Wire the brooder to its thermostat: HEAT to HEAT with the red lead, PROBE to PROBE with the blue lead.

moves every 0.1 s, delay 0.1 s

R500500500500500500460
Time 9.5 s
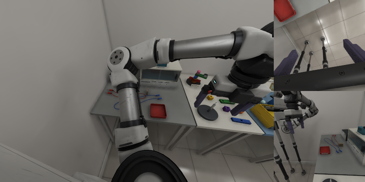C544 R573572299500600500596500471110e490540325

R502501499499498499460
R505504498497494497460
R509507496493489494500
R513509494490484492460
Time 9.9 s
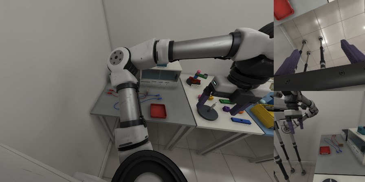C544 R575573298503600498597497476092e490540325

R516509493487479491460
R518508492485476490460
R519506492483475490460
R520504493481476490473
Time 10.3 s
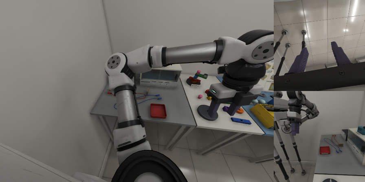C544 R581577295519597482598482508049e486545327

R520501494480476491500
R519498496480476492500
R518495497480476493500e486512500
R518494499479477493500e486512499
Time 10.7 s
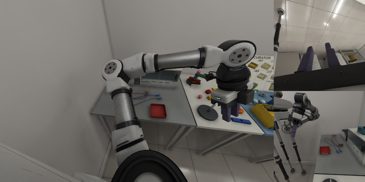C544 R589577293539586467587479545029e482552328

R518492501478478493500
R517490504478478493500
R517487506477478494500
R516486509477479494500
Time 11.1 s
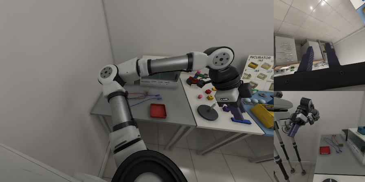C544 R596573294558570458566490575029e476557328

R515485512476480494500
R514485515476480494500
R512484518476480494500
R511483521476480494500
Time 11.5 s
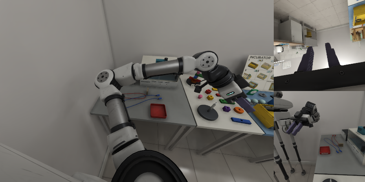C544 R603567299575549457542515590029e471563327

R510483525475480494500
R508484528475481494500
R506485532475481494500
R504485535475481494500
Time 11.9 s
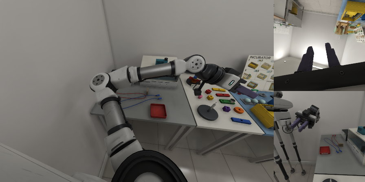C544 R606560309589529466519544588029e466565325

R502486537475481493500
R499488540475481493500
R496491543475481493500
R494493545475481493500
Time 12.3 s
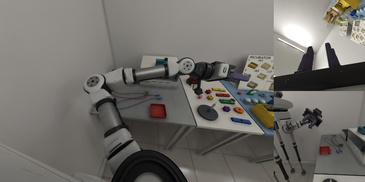C544 R607555325598511484503572569029e461565322

R492495547476481493500
R489497549476481493500
R486501550475481493500
R483504550475481493500
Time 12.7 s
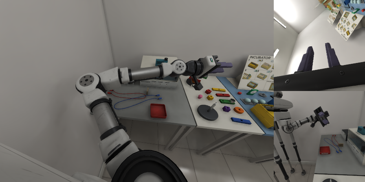C544 R603553344600500509497591540029e457562319

R480507551476481493500
R477510551476481493500
R475513551476481492500
R473516549476480492500
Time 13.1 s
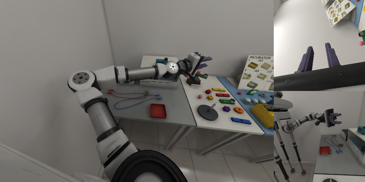C544 R595556365594497535501600506029e454556315

R470520547476480493500
R467523546476480493500
R465526544476480493500
R464530540476480493500
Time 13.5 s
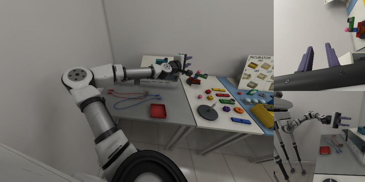C544 R582565385580504559515595474029e453552312

R462532536476479494500
R461534533476479494500e501490496
R460536529476480494500e498502499
R460539525476480494500e494513502
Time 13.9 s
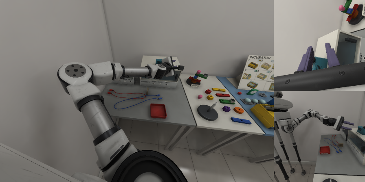C544 R567578399562521576534580451029e453546310

R460540520476480494500e494515502
R461541514476480494500e495511501
R462541510475480493500e495513501
R463540505475480493500e497509501
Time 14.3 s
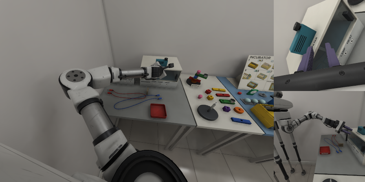C544 R550594407543543580556557440029e451552311

R465539501476480493500e499505501
R467537497476479493500
R470535493476479493500
R472534489476480493500
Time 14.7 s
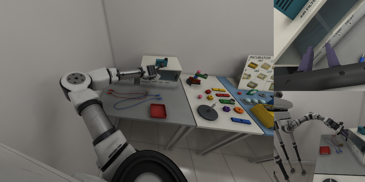C544 R536610407526565571578530444029e450555311

R475530487477481493500e499503500
R479526486479482493500e499503500
R485519488483485494500e500503501
R491513490488490496500
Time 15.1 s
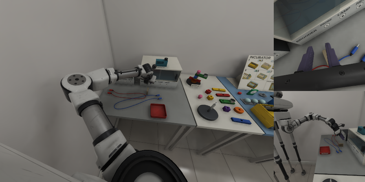C544 R527622401517583554592506461029e449557311

R495507494493494498500
R498503497
hold
R500500500500500500500
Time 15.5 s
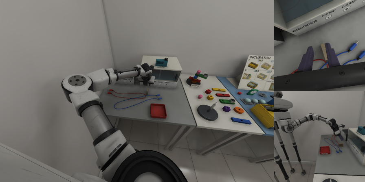C544 R525624399516587547595500468029e449558311

hold
R500503499500499500500
R502507498500497500500
R503515496500495500500
R504524494500493500500
R503530494500493500500e504509506
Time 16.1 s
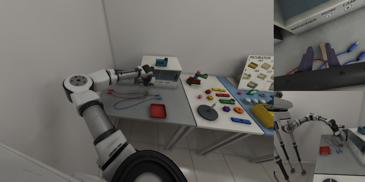C544 R525627398514587548596500472029e450559312

R502530497e503512506
R500525499e501511504
R500520500e502510504
R501512500
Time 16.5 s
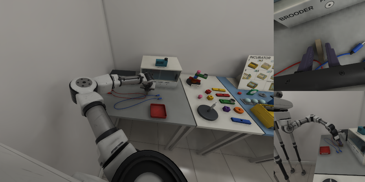C544 R526639397511587549598500478029e451564314

R500505500
hold
hold
R500500500500500500497
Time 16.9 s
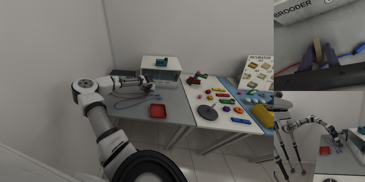C544 R526642397511587549597500478029e451565315

hold
hold
R500500500500500500496
R500500500500500500497
hold
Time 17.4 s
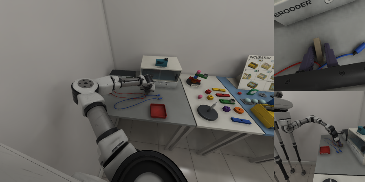C544 R526642397511587549597500478025e451565315

R500500500500500500497
hold
R500500500500500500497
hold
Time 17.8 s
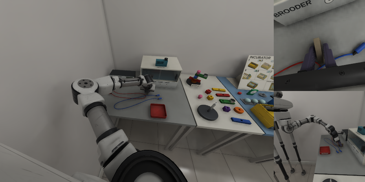C544 R526642397511587549597500478020e451565315

R500500500500500500497
hold
R500500500500500500497
hold
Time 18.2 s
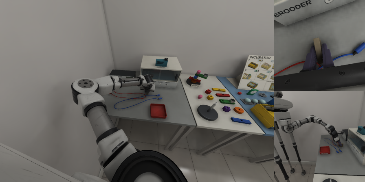C544 R526642397511587549597500478014e451565315

R500500500500500500497
hold
hold
R500496500
R500490500
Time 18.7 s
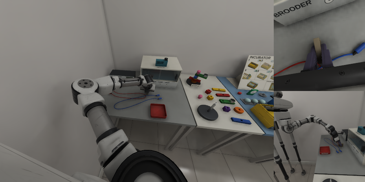C544 R526642397511587549597500478012e451565315

R503480499
R506469497
R518468492e507480500
R531477486e515484507
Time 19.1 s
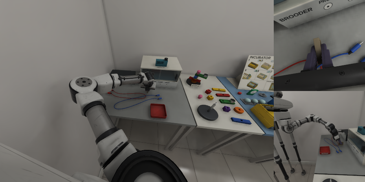C544 R527634396511587549597500478012e451561314

R543489482e522489513
R546496481e525495516
R547499480e526496516
R547500479e528497516
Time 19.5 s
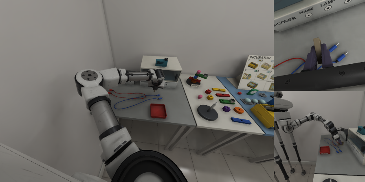C544 R542628390511587549597500478012e459556318

R547500479e531498516
R547500479e533499516
R547500480e535499515
R546500480e536500514
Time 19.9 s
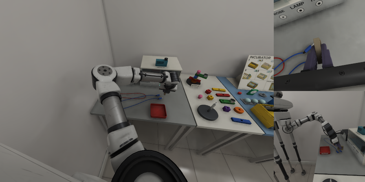C544 R561628381511587549597500478012e471556325

R544505481e536504513
R541513482e534507512
R530522486e527512510
R517529492e517516508
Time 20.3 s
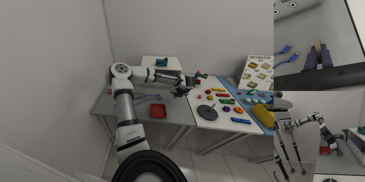C544 R579630374511586549597500478012e486557331

R506528497e507515505
R502522499
R500512500
R500505500
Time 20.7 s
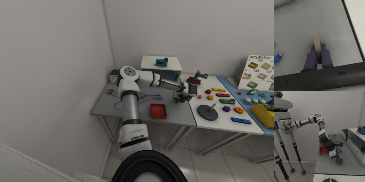C544 R584641372511587549597500478012e491562333

hold
hold
R500500500499500500517
hold
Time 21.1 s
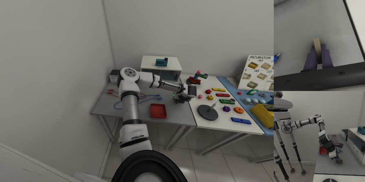C544 R584642372511586549597500478012e491563333

hold
hold
hold
hold
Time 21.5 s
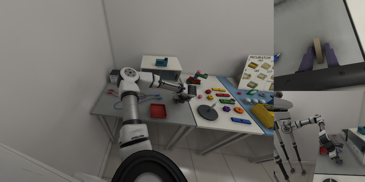C544 R584642372511587548597500478029e491563333

hold
R500495500
R500489500
R500477501501498500500
R499465501501497500500e499479495
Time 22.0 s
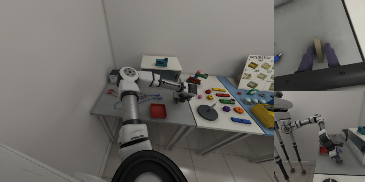C544 R584639372511587548598500478029e491563333

R490459502500493500500e493476493
R474462505500489500500e484476490
R459475508499486500500e473485489
R448488511500484500500e465503491
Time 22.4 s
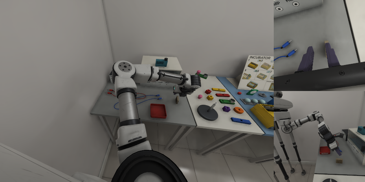C544 R577624373505586550599500489029e488554330

R443497512500483500500
R442500512500482500500
R442498512500482500500e469498486
R442499511500483500500e470495484
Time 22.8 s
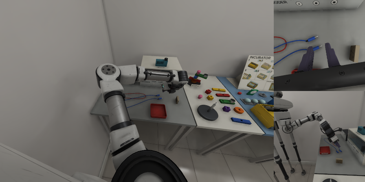C544 R554622378494587550599500513029e473555326

R442499511500483501500e471494483
R442499512500483501500e474497484
R442498512500482500500e476498484
R442498511500482500500e476498483
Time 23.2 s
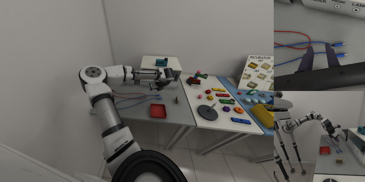C544 R531622382482587547593500537029e461554319

R442499511500483500500e479499484
R443499511500483500500e480499484
R443499511500483500500e482500485
R443498510500483501500e484500486
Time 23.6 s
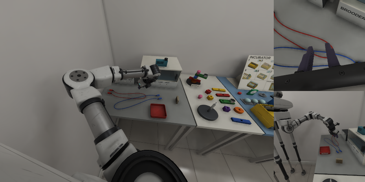C544 R507621387471587541581500558029e452553312

R442499511500483501500e486501488
R442499511500483500500e488501489
R443499511500483500500e489502490
R443498510500483500500e492503493
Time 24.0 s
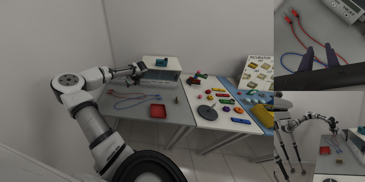C544 R484621391462587532565500576029e446554307

R443499510500482500500e493505495
R444501510500482500500e495506497
R445508510500482501500e497509500
R448516509500482501500e499514504
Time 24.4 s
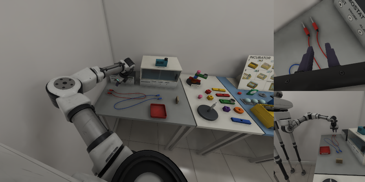C544 R461621395456587522544500590029e443555304

R455526508500482501500e501519507
R463532506500484500500e503521510
R474529504500488500500e503520509
R483521503501492501500e502515506
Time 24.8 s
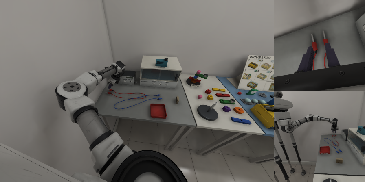C544 R443631398452587510521501598029e443562307

R492511502501496501500
hold
R500501500500500500500
hold
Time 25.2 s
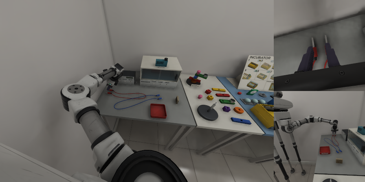C544 R440636399451587508516500599029e444567309

hold
R502501503
R505504507500501500500
R507511510500502500500
R506520509500502500500
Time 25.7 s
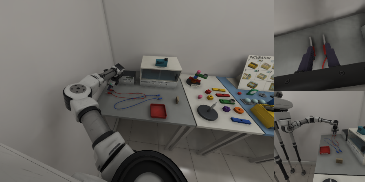C544 R442637401451587508517500599029e445568310

R504523506
R502519503
R501511501
hold
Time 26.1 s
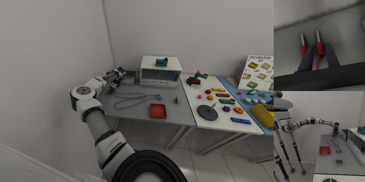C544 R443645403451587509518500598029e447573313

hold
R500500500500500500472
hold
hold
hold
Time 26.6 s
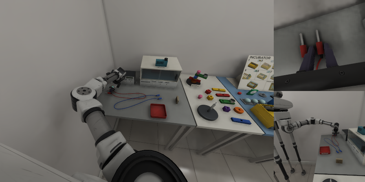C544 R443645403451587509518500598016e447574313

hold
R501496500e501494500
R502489500
R504476500
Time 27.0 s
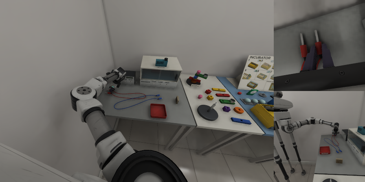C544 R443644403451587509518500598014e447573313

R507463500
R514453500500501500500e503474497
R522449500500503500500e506470498
R531452499500504500500e509472501
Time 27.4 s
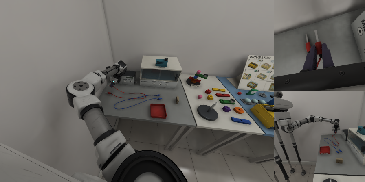C544 R447629403451587510519500598014e448566312

R539458499500505500500e511476502
R546465499500507500500
R550469498499508500500
R552472498499508500500
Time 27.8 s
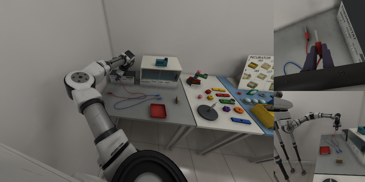C544 R464612402452586514528500596014e451555312

R553473498500508500500e519484508
R553475498500509500500e520483507
R554478496500511499500e519486507
R556484495500514499500e517489506
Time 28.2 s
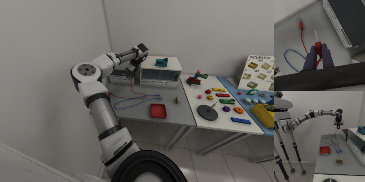C544 R485601401454586519539500592014e459549315

R557490494500517500500
R556494493500519500500
R554499492500520500500e510507509
R552502492500520500500e509512510
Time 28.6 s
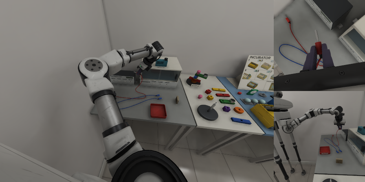C544 R508597399460586530560500580014e465546318

R552502492500520500500
R551503493500520499500
R550505494500520499500e514504509
R548511495500520500500e515505509
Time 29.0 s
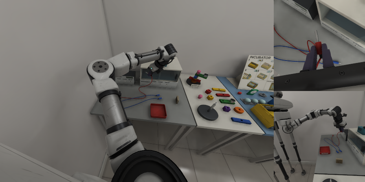C544 R529598395470586540580500560014e469549322

R547516496500520500500e515509510
R545522497500521500500e514513510
R543525498500521500500e513514510
R542529499500520500500e514517510
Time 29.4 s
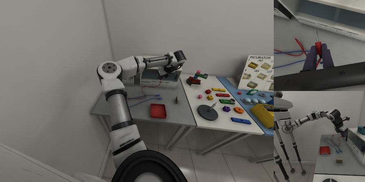C544 R548605394482587547594500534014e476553326

R542529500500520499500e514518510
R538534502500520499500e512521509
R533539505500520500500e511525509
R524544509500517500500e507527507
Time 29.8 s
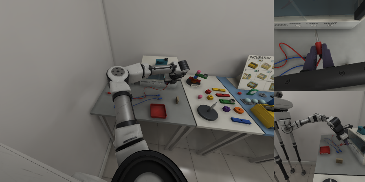C544 R564618394496587550600500507014e481560330

R515544511500514500500e506526506
R506537511500509499500e501521503
R501526508500506499500
R499514505
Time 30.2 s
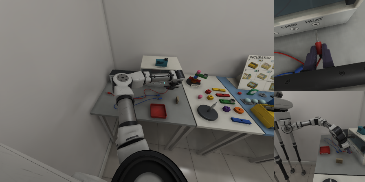C544 R570635398505587549599500489014e484570333

hold
hold
R500500500
R500500502
R501499505
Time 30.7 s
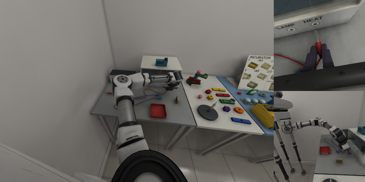C544 R569637399506587549599500488014e484573333

R501498506500501500500
R501499507
R501500507
R502500508
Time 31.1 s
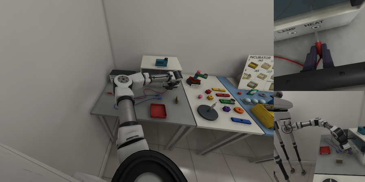C544 R570637402507587549599500487014e485573333

R501500508
R501500508
R500499509
R500499509
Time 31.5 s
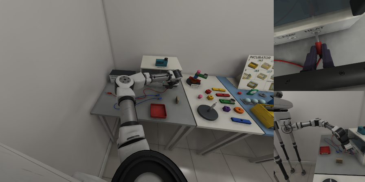C544 R570637405507587549599499487014e486574334

R500499510
R500499512
R501499513e506499501
R501500514e507497501
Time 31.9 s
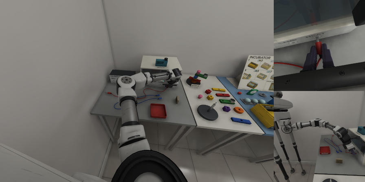C544 R571637407507587548599499487014e488575334

R501499517e507498501
R501499518503500500500e506502501
R500499514
R500499511
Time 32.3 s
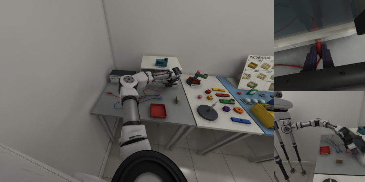C544 R571637410506588547599500487014e491575335

hold
hold
R499500504
R499500499
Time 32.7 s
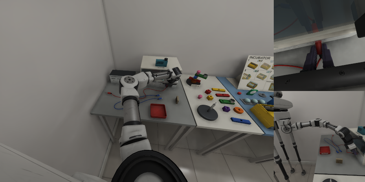C544 R571637411506588547599500487014e491575335

R499500498
hold
hold
R500499500500500500500
hold
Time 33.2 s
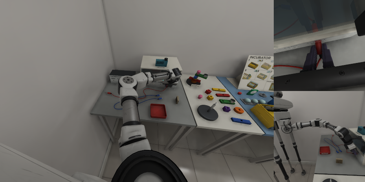C544 R571637410507587549599500487014e490575335

hold
hold
R500500500
hold
hold
hold
R500500500500500500515
R500500499
hold
R499500498
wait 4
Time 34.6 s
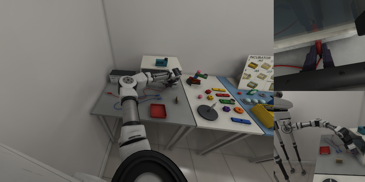C544 R571637410507587549599500487022e490575334

hold
hold
R500499501
hold
R501500501
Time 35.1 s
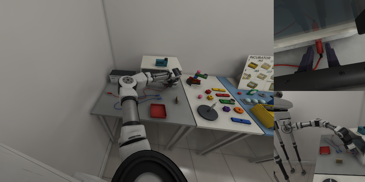C544 R571637410507587549599500487029e490575334

R500497499500499500500
R500490497500498500500
R496478492501495500500
R492466487500491500500e495477497
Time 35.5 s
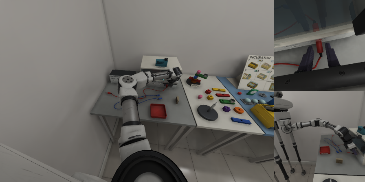C544 R571634409506587549599500489029e490574334

R479462485500486500500
R464465486500483500500
R450478489500482500500
R443490493499482500500e467487487
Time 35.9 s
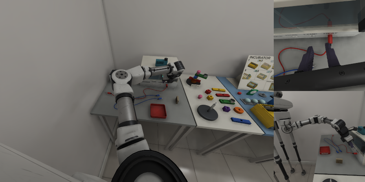C544 R561620403496586550600500508029e484565332

R440498495499482500500
R439500496499482501500
R439500496500482500500e469496485
R439501496500482500500e469495483
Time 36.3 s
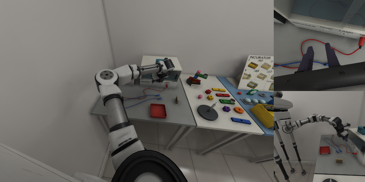C544 R536619401484587547594500533029e471562326

R439500495500482500500e471496483
R440500495500482501500e473498483
R440500495500483501500e474498482
R440500495499483500500e476497482
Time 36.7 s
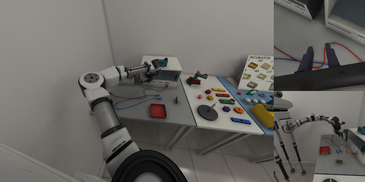C544 R512619399472586542583500556029e458561319

R440500496499482500500e478497482
R440500496500482500500e480498483
R440500495500483501500e480500482
R440500495500483500500e482500483
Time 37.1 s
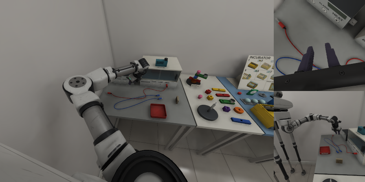C544 R487619397463587533567500574029e449560312

R440501495500482500500e484501484
R440502495500482500500e486501486
R442508495500482501500e488505489
R445516495500481501500e491509493
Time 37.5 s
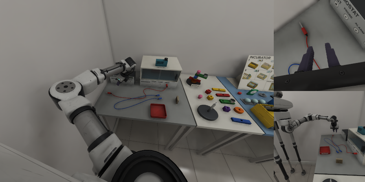C544 R463620395456587523547500588029e442560305

R452526495500482500500
R460533496500483500500
R471531497500487500500
R482523498500492501500
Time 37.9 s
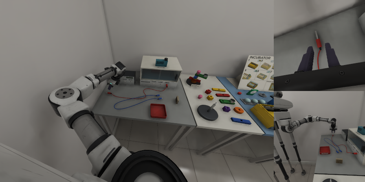C544 R444631394452587511523500597029e439566303

R491512499500496500500
hold
hold
R501500500
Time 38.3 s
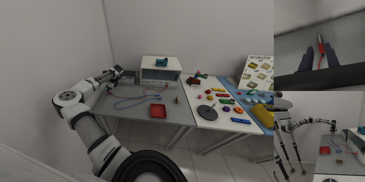C544 R441635393451587509518500598029e439570304

R501504500
R500509500
R500518500e501506502
R501523500e501508502
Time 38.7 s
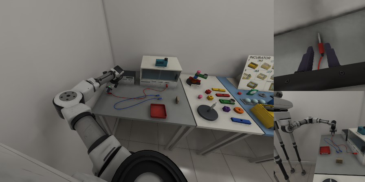C544 R441637393451587509518500598029e439571304

R501520500
R500514500
R500507500
hold
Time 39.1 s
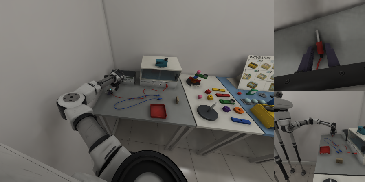C544 R441645393451587509518500598029e439574305

hold
hold
R500500500500500500472
hold
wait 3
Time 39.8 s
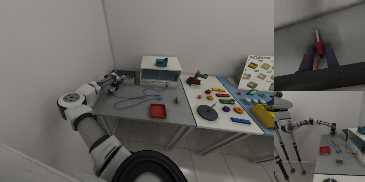C544 R441645393451587509518500598019e439575305

hold
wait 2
R500497499500501500500
R501493499500503500500
R502486499500507500500
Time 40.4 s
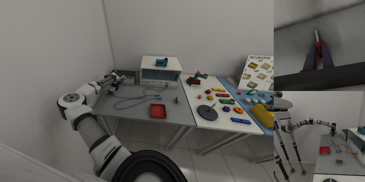C544 R441645393451587509519500598014e439575305

R503477498500511500500
R504470497500515500500e490480484
R504465496500518500500e489475480
R506465497500519500500
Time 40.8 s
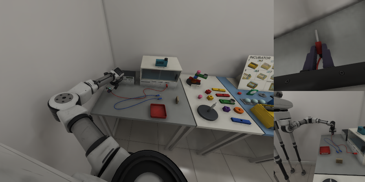C544 R442637392453587516532500595014e436570300

R508468498500519500500
R512474500500519500500
R516480502500519500500
R520486504500519500500e498492493
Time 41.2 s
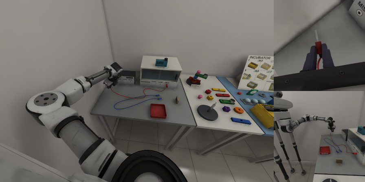C544 R446624391459587528557500582014e432562293

R522490506500519500500e499494496
R524493507500519500500e499497497
R525494507500519499500e499501499
R525495507500519499500e499502499
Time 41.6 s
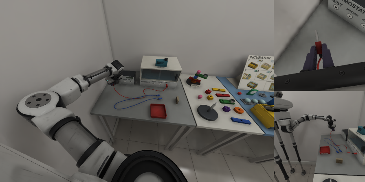C544 R454619393467587538577500564014e432560291

R524495508500519500500e500502501
R524495509500519500500e501503503
R524495509500519500500e501503503
R524495509500519500500e502503504
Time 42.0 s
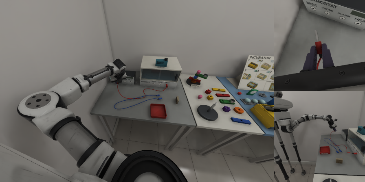C544 R464617397479587545591500542014e432560291

R524495510500519500500e502504505
R524495510500519500500e502505505
R523495510501519500500e503505507
R522496510501518500500e504506508
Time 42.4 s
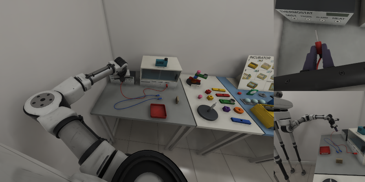C544 R474615400492587549599500516014e433562293

R521496511500517499500e505505509
R517497509500513499500e505505509
R512497506500509500500
R506498503500505500500
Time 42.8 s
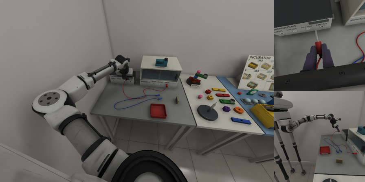C544 R483613405504587550600500492014e434564297

R502499501
hold
hold
R500506501
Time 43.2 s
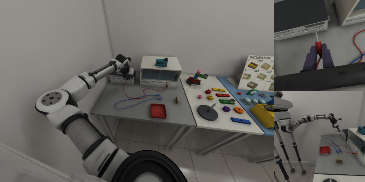C544 R484613405506587550599500488014e435565298

R500514504
R501528507
R503539510e505519511
R503545511e505520510
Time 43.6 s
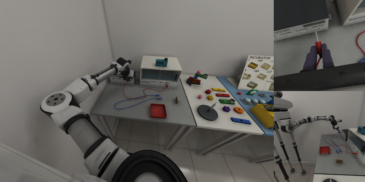C544 R484618407506587549599500488014e435568299

R502544510500501501500
R501533507
R501521504
R500509502
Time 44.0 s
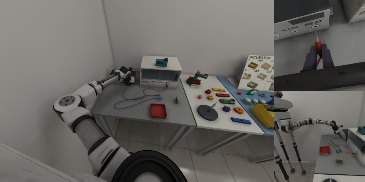C544 R485636411506587549599500487014e437576303

hold
hold
hold
R501500502
R502500505
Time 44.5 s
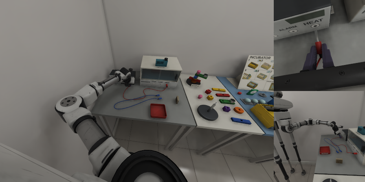C544 R485637411506587549599500487014e438578303

R502500507
R501500508
R500500508
R501500509
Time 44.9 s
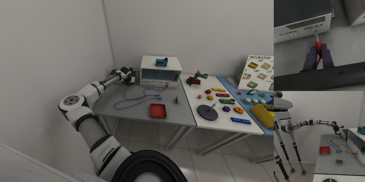C544 R486637414506587549599500487014e439578305

R501500509
R501500509
R501500510
R501500512e508497508
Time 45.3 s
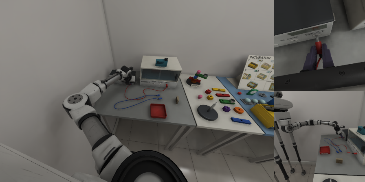C544 R486637418506587549599500487014e441579308

R501500512e508497508
R501500514
R502501515
R501501514
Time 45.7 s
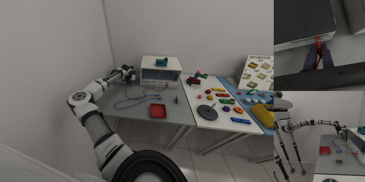C544 R487637421506587548599500487014e444578311

R501501512
hold
hold
R500500505
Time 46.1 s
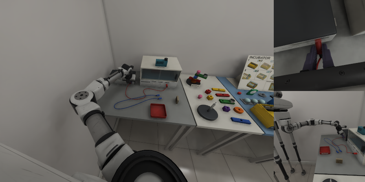C544 R487637422506588547599500487014e446578312

R499500499
R499500498
hold
hold
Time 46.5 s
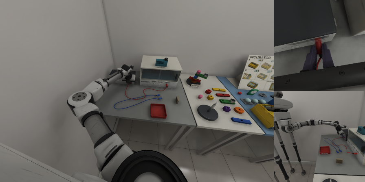C544 R487637421506587549599500487014e444578310

R500500500500500500500
hold
hold
hold
R500500500
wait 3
R500500500500500500515
hold
R499500499
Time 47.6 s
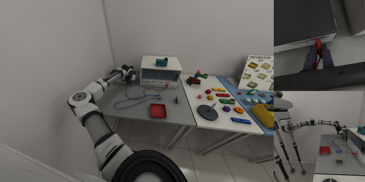C544 R487637421506587549599500487014e444579311

hold
hold
R500500500501500500500
hold
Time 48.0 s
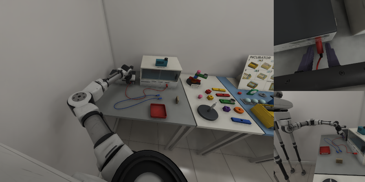C544 R487637421506587549599500487029e444579310

R500500500
hold
R501496499500501500500
R500490497500502500500
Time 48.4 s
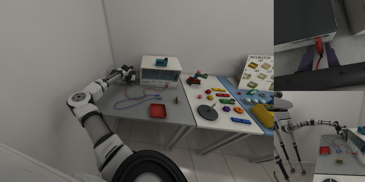C544 R487637421506587550599500487029e444579310

R501478492500506500500
R504466485500511500500
R511462480500516500500e489483487
R522467478500519500500
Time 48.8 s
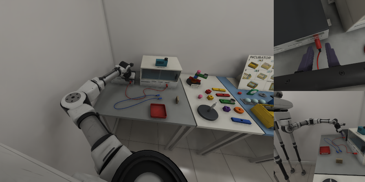C544 R488626417511586549597500476029e441576307

R534479477499520500500
R543490477499520499500e500500500
R548497478500520499500e503503504
R549499478500520500500e505504506
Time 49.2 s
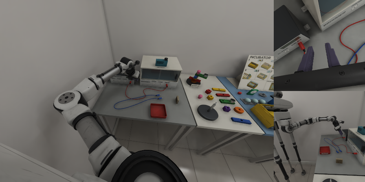C544 R502619407525587543587500450029e439572305

R550500478500520500500e507505508
R550501478499520500500e510505511
R549502478500520500500e511506512
R548504478500520500500e512506512
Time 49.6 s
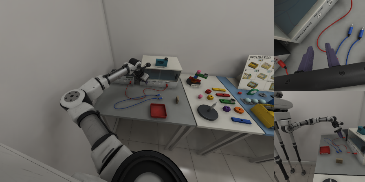C544 R522619398536587535570500428029e442574308

R544510479500520499500e513510513
R540518481499521499500
R535525484500520500500
R529532486500518500500
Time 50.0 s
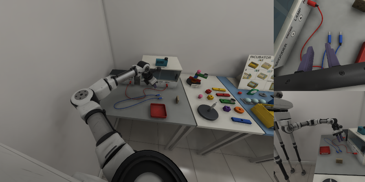C544 R540623390545587523546500411029e447578313

R522529489500514500500e512518509
R514521493500510500500e507510505
R507511496500505500500e503505502
R502505498500502500500
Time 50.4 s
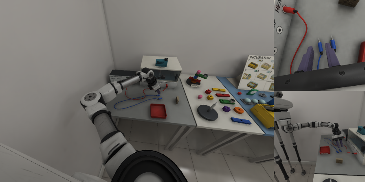C544 R548634386548587515529500404029e452585317

hold
hold
R500501501
R500505502
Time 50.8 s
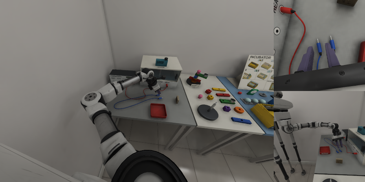C544 R548634386548587514528500404029e452586317

R500510502
R500517502
R500522502500499500500
R501520501
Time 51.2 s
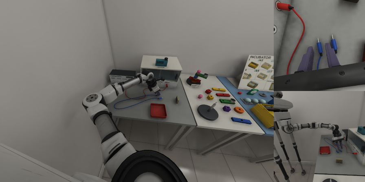C544 R548639387548587514529500404029e452588317

R500515500
R500507500
hold
hold
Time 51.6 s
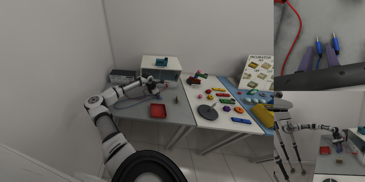C544 R548644387548587515529500404029e453592317

hold
R500500500500500500472
hold
hold
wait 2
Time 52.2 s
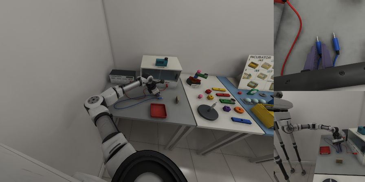C544 R548644387548587515529500404011e453592317

hold
R499497500e499494500
R497491500500498500500
R494479501500495500500
R490466501500492500500
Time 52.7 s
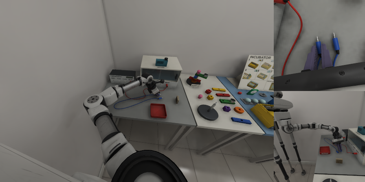C544 R548643387548587515530500405010e452590317

R483456503500489500500e489474493
R474454505500486500500e484471489
R464461508500483500500
R454474511500482500500e478484479
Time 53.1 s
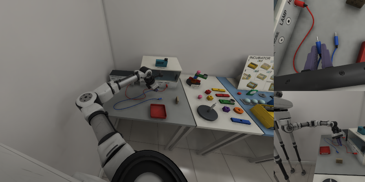C544 R541628388545587522544500410010e448582314

R447485514500482500500e479489478
R444494515500483500500e479494477
R443499516499483500500e482496479
R443500516500483500500e485497482
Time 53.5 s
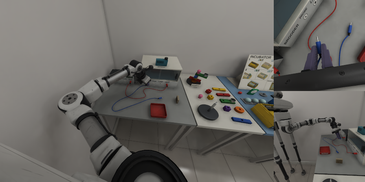C544 R521619393538587532565500424010e439575305

R443502516500483500500e486499482
R443500516500483500500e489497485
R442500516500483501500e491496487
R443500516500483501500e493499490
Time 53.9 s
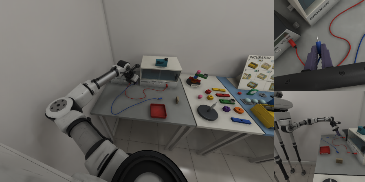C544 R498620400530587540581499441010e434575298

R443500517500483500500e495498493
R443501517500483500500e496497493
R445506519500483500500e499499498
R451514520500483501500
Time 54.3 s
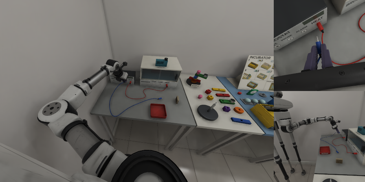C544 R474620406519587546593499462010e431574294

R463525520500485501500
R478535518500488501500
R491534514501491500500
R499526510501495500500e505509507
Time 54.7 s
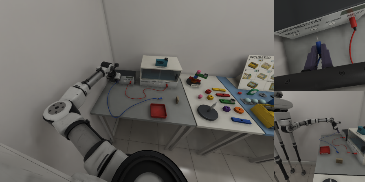C544 R458629414509587549598500482010e433578297

R501514505e503504504
R501506502500499500500
R501502500
hold
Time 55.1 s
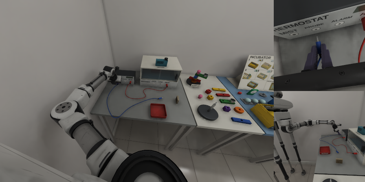C544 R458636417506587550599500487010e434581299

hold
R500499502
R501499505
R502499507
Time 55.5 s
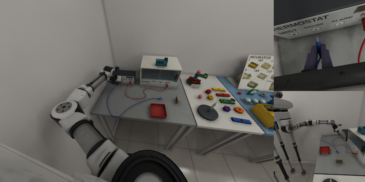C544 R458636417506587550599500488010e435581299

R502500508
R501499508
R501500508
R500500508
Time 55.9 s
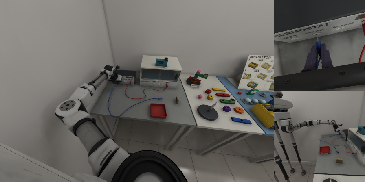C544 R459636420507587549599500488010e437582302

R501500509
R501499510
R501500511
R501500512
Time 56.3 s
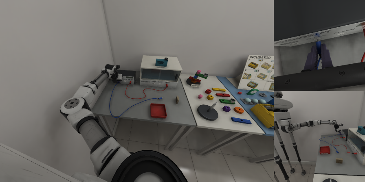C544 R459636423507587549599500488010e439582305

R501500513
R501500512
hold
hold
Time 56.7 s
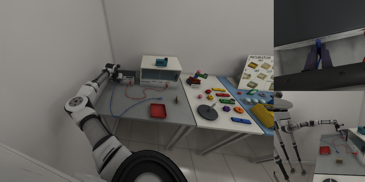C544 R459636425507588547599499487010e441582308

R500500503
R499501498e493498493
R499501497
hold
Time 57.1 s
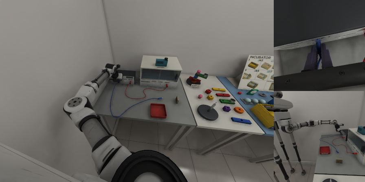C544 R459636425507587549599500487010e440582306

hold
R500500500500500500500
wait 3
R500500499500500500518
R499500499
R499501498499500501500
hold
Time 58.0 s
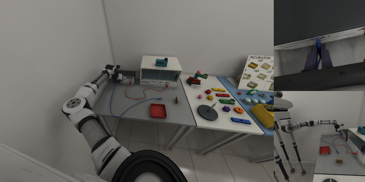C544 R459637425507586550599500487010e440583306

hold
hold
R500500500
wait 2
R500500501
R500499501
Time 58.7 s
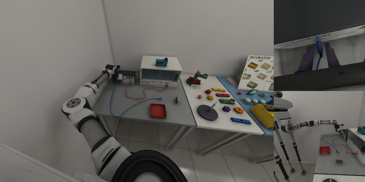C544 R459637424506587550599500488028e440583306

R500495499500501500500
R500489496500502500500
R502477490500505500500
R505466485500509499500
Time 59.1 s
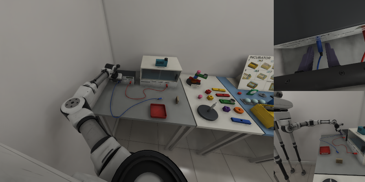C544 R459634423507587550599500485028e439582305

R516463479500513499500e488482485
R530468475500516500500
R543479474500517500500
R550491475499517500500e496499494
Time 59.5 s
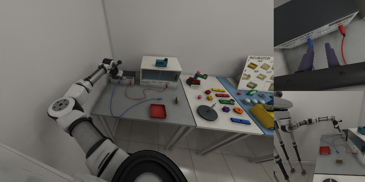C544 R468621415516586548594501467028e435576300

R554498477499516500500e500500500
R554500477500516500500e501499501
R554500477500516499500e502501503
R554500476499516499500e504504506
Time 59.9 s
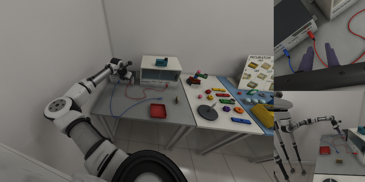C544 R489619405526587543585501447028e434574298

R554499477500516499500e505502507
R554501477500517500500e507501509
R554500477500517500500e509500511
R554500476499516500500
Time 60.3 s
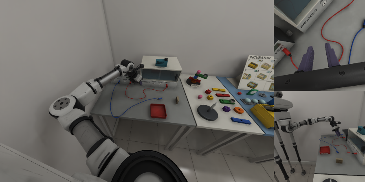C544 R508619397534587536572500431028e436576301

R553501476500516500500
R553503477500516500500e515503517
R551511478500517499500e516508518
R549520478500518499500e517512518
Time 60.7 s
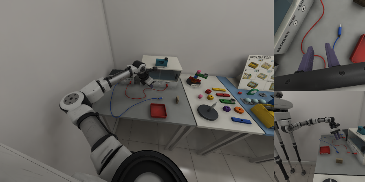C544 R532619386542587526552501415028e441576307

R542529481499517500500
R533533485500515500500
R523527490500511500500
R514520493500507500500
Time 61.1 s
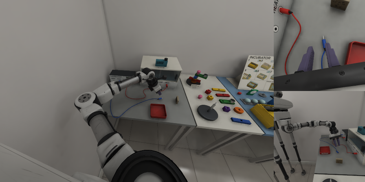C544 R548632379547587516532500405028e448583314

R506509497
R502504499
R500500500
hold
hold
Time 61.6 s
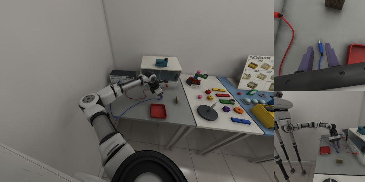C544 R551635377548587514528500404028e450587315

hold
R500504500
R500510500e499502499
R500518500500499500500e498506498
R499522500e500509499
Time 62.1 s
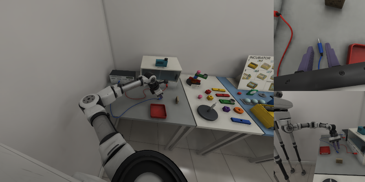C544 R551638377548587514528500404028e450588315

R499521499500499500500e499510498
R500514500
R500507500
hold
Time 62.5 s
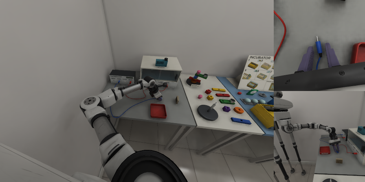C544 R551645377548587514529500404028e450591315

R500500500
hold
R500500500500500500472
hold
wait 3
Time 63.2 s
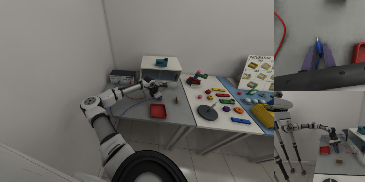C544 R551645377548587514529500404012e450591315

hold
R500499500
R500495500500498500500
R500489500500495500500
R500479500500490500500
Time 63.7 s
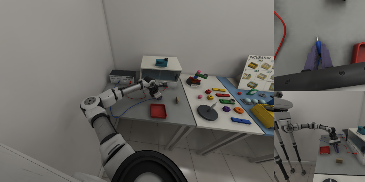C544 R551644377548587515530500405010e450591315

R499469499500486500500
R499463500500482500500
R499461501500481500500
R497466505500480500500e500470500
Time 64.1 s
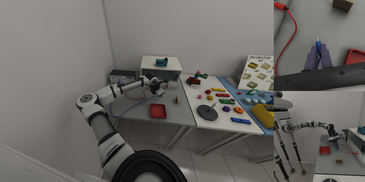C544 R550633377544587523547500412010e448584314

R495473510500480500500e502473501
R492482516500480500500e504479502
R489489521500480500500e505486503
R487495525500480500500e506491504
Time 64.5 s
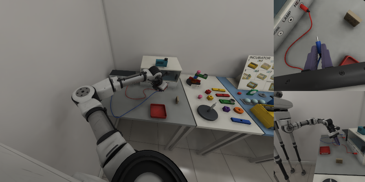C544 R549622381536587535570500428010e449574315

R486498527500480500500e507494505
R486501528500480500500e510494507
R486504528500480500500e510495507
R489510528500481500500
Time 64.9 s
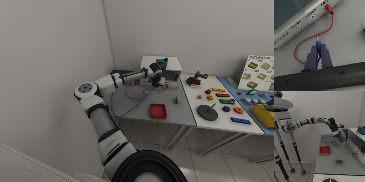C544 R543621391525587543587500451010e452570317

R492519527500481500500
R496529523500482500500
R499535519501484501500e520513514
R502530513501489501500e515512510
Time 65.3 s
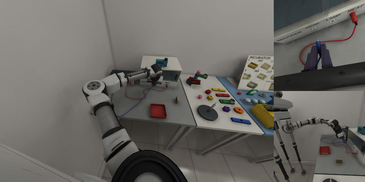C544 R540628402513587548597499476010e458573321

R502520507501493500500e511508507
R501510502
hold
hold
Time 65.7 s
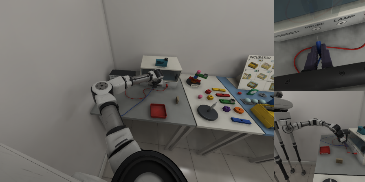C544 R540637406506586550599500487010e463576324

hold
hold
R500499503
R501499505
R501499507499499500500
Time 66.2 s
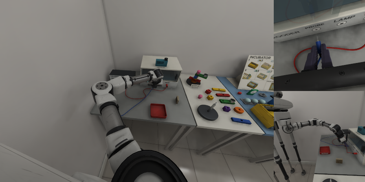C544 R540636407507586550599500487010e463576324

R501499507
R502499508
R501500508
R501500509
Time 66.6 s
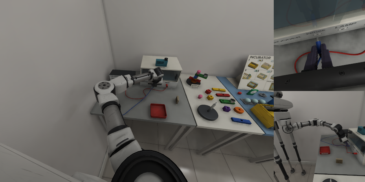C544 R541636410506587549599500488010e465576326

R501500509
R500500511
R500500511
R500500511
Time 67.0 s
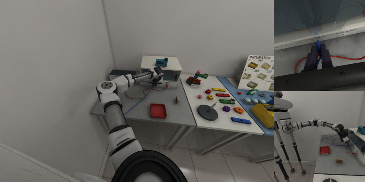C544 R541636413506587548599500488010e467577327

R500500513
hold
hold
hold
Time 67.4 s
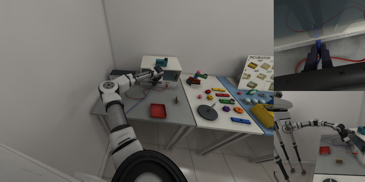C544 R542636414506588547599500488011e469578328

R499500504e498496499
R499500499
R499500498
R499500498
hold
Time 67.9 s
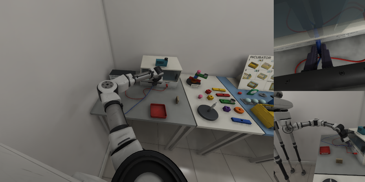C544 R542636413506587549599500488011e468577327

hold
R500500500500500500500
hold
hold
hold
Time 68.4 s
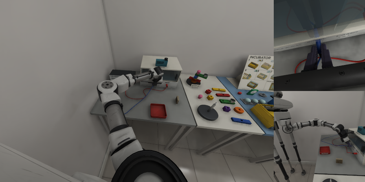C544 R542636414506587550599500488011e468577327

R500500499500500500518
hold
R499500498
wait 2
R500499500
hold
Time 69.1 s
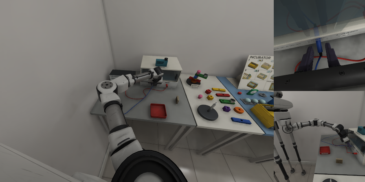C544 R541636413506587549599500488029e467577327

hold
R500500501
hold
R500498500
R500492497
R501483493
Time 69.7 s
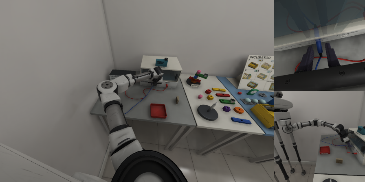C544 R542636413506587549599500488029e468577327

R503472486500501500500
R510466478500502500500e494479495
R520466470500502500500e498476496
R530474465500502500500e506479500
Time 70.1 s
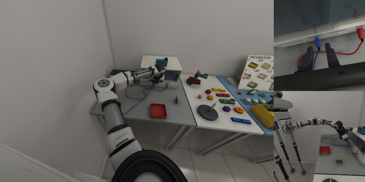C544 R542628409507587550599500487029e465571325

R538485463499503500500
R542494464499503500500
R544500464500503500500e522495509
R544504464e525497510
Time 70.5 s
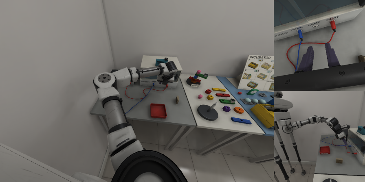C544 R557619394509587549599500483029e469566327

R544508464500502500500e527498510
R541515466499503500500e527503510
R537520471
R530522476500502500500
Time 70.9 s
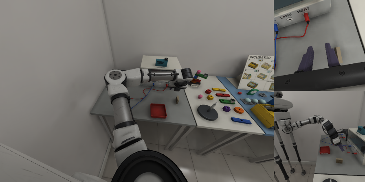C544 R575622379510587549598500480029e480565331

R520518483
R510512491500501500500
R504505497
hold
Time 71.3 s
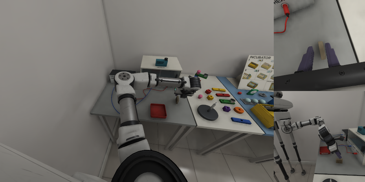C544 R583629372511587549598500478029e487569333

hold
hold
R499505500
R499510500500499500500
R500518499e501506501
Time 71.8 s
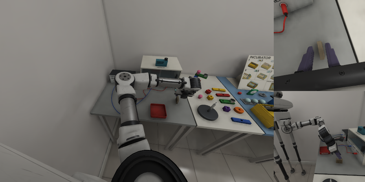C544 R584630372511587549597500478029e487570333

R500522500500499500500e502507501
R500521500
R500515500
R500507500
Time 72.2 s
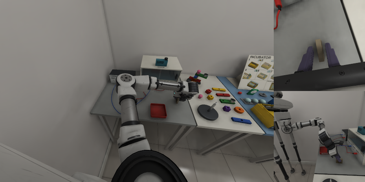C544 R584637372511587549598500479029e488572334

hold
hold
R500500500500500500497
R500500500500500500496
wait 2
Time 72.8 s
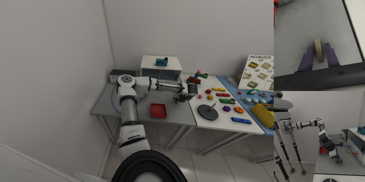C544 R584639372511587549598500479029e488573334

R500500500500500500497
hold
R500500500500500500497
hold
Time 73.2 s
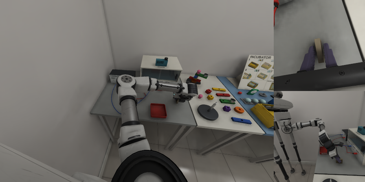C544 R584639372511587549598500479022e488573334

R500500500500500500497
hold
R500500500500500500497
hold
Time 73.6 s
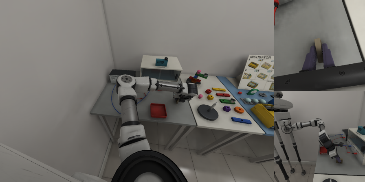C544 R584639372511587549598500479016e488573334

R500500500500500500497
hold
R500499500
R500494500
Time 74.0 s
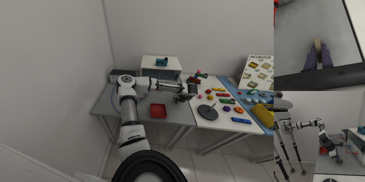C544 R584639372511587549598500479012e488573334

R499487500
R494477503
R487471506500501500500e485484495
R475477511500503500500e475487492
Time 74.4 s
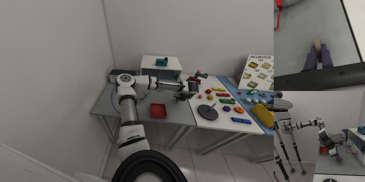C544 R583634372511587549598500479012e487571334

R464488515500504500500e463492488
R458497518500505500500e460499486
R457499519500505500500e460500484
R457500519500505500500e462503483
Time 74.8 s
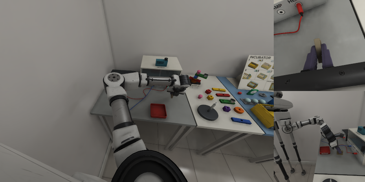C544 R570628377513587548597500474012e474568329

R456500519500505500500e465502482
R456500519500505500500e466503481
R456501519500504500500e469503481
R456504519500504500500e471507481
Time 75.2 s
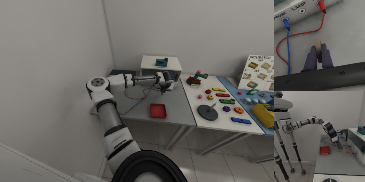C544 R552628385517587547594500467012e459569322

R459508518500504500500e476507483
R470518513500503500500
R483526507500502500500
R493525502
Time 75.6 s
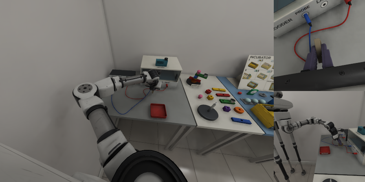C544 R537632392519587546592500462012e450572315

R497518501
R500509500
hold
hold
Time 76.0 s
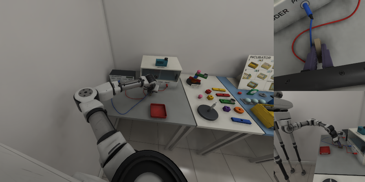C544 R535640393520587546592499461012e449577315

R500500500500500500510
hold
hold
hold
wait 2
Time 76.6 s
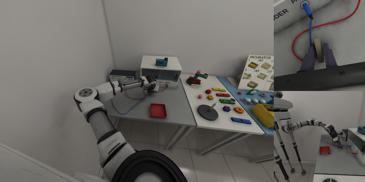C544 R535640393520587546592500461022e449577315

R500499500
R500494500
R500486500
R500473500e499482498
R499461497e498477496
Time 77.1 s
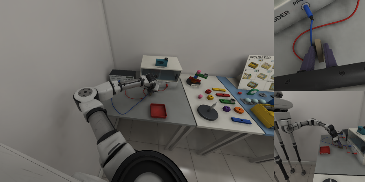C544 R535637393520587546592500461022e449576314

R496455488e493473490
R493456476e488474484
R490461465
R489468458
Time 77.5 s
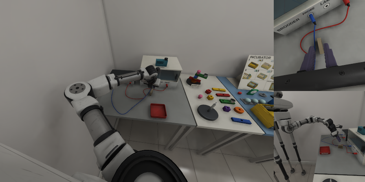C544 R533621388520587546592500461022e446566311

R488474457e480483472
R489478461
R492483472
R495489482
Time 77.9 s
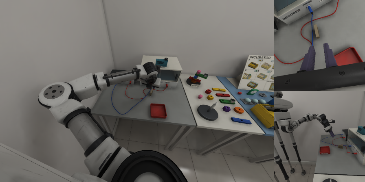C544 R529609371519586546592500461022e438559300

R498496492
hold
R500500500
R500500500
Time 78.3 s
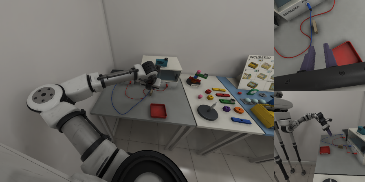C544 R527606367519587546592500461022e436558296

hold
hold
hold
hold
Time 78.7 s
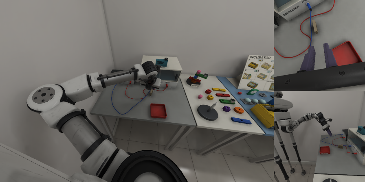C544 R527606366519587546592500461022e436558296

hold
hold
hold
hold
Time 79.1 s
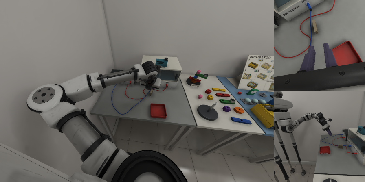C544 R527606366519587546592500461022e436558296

done
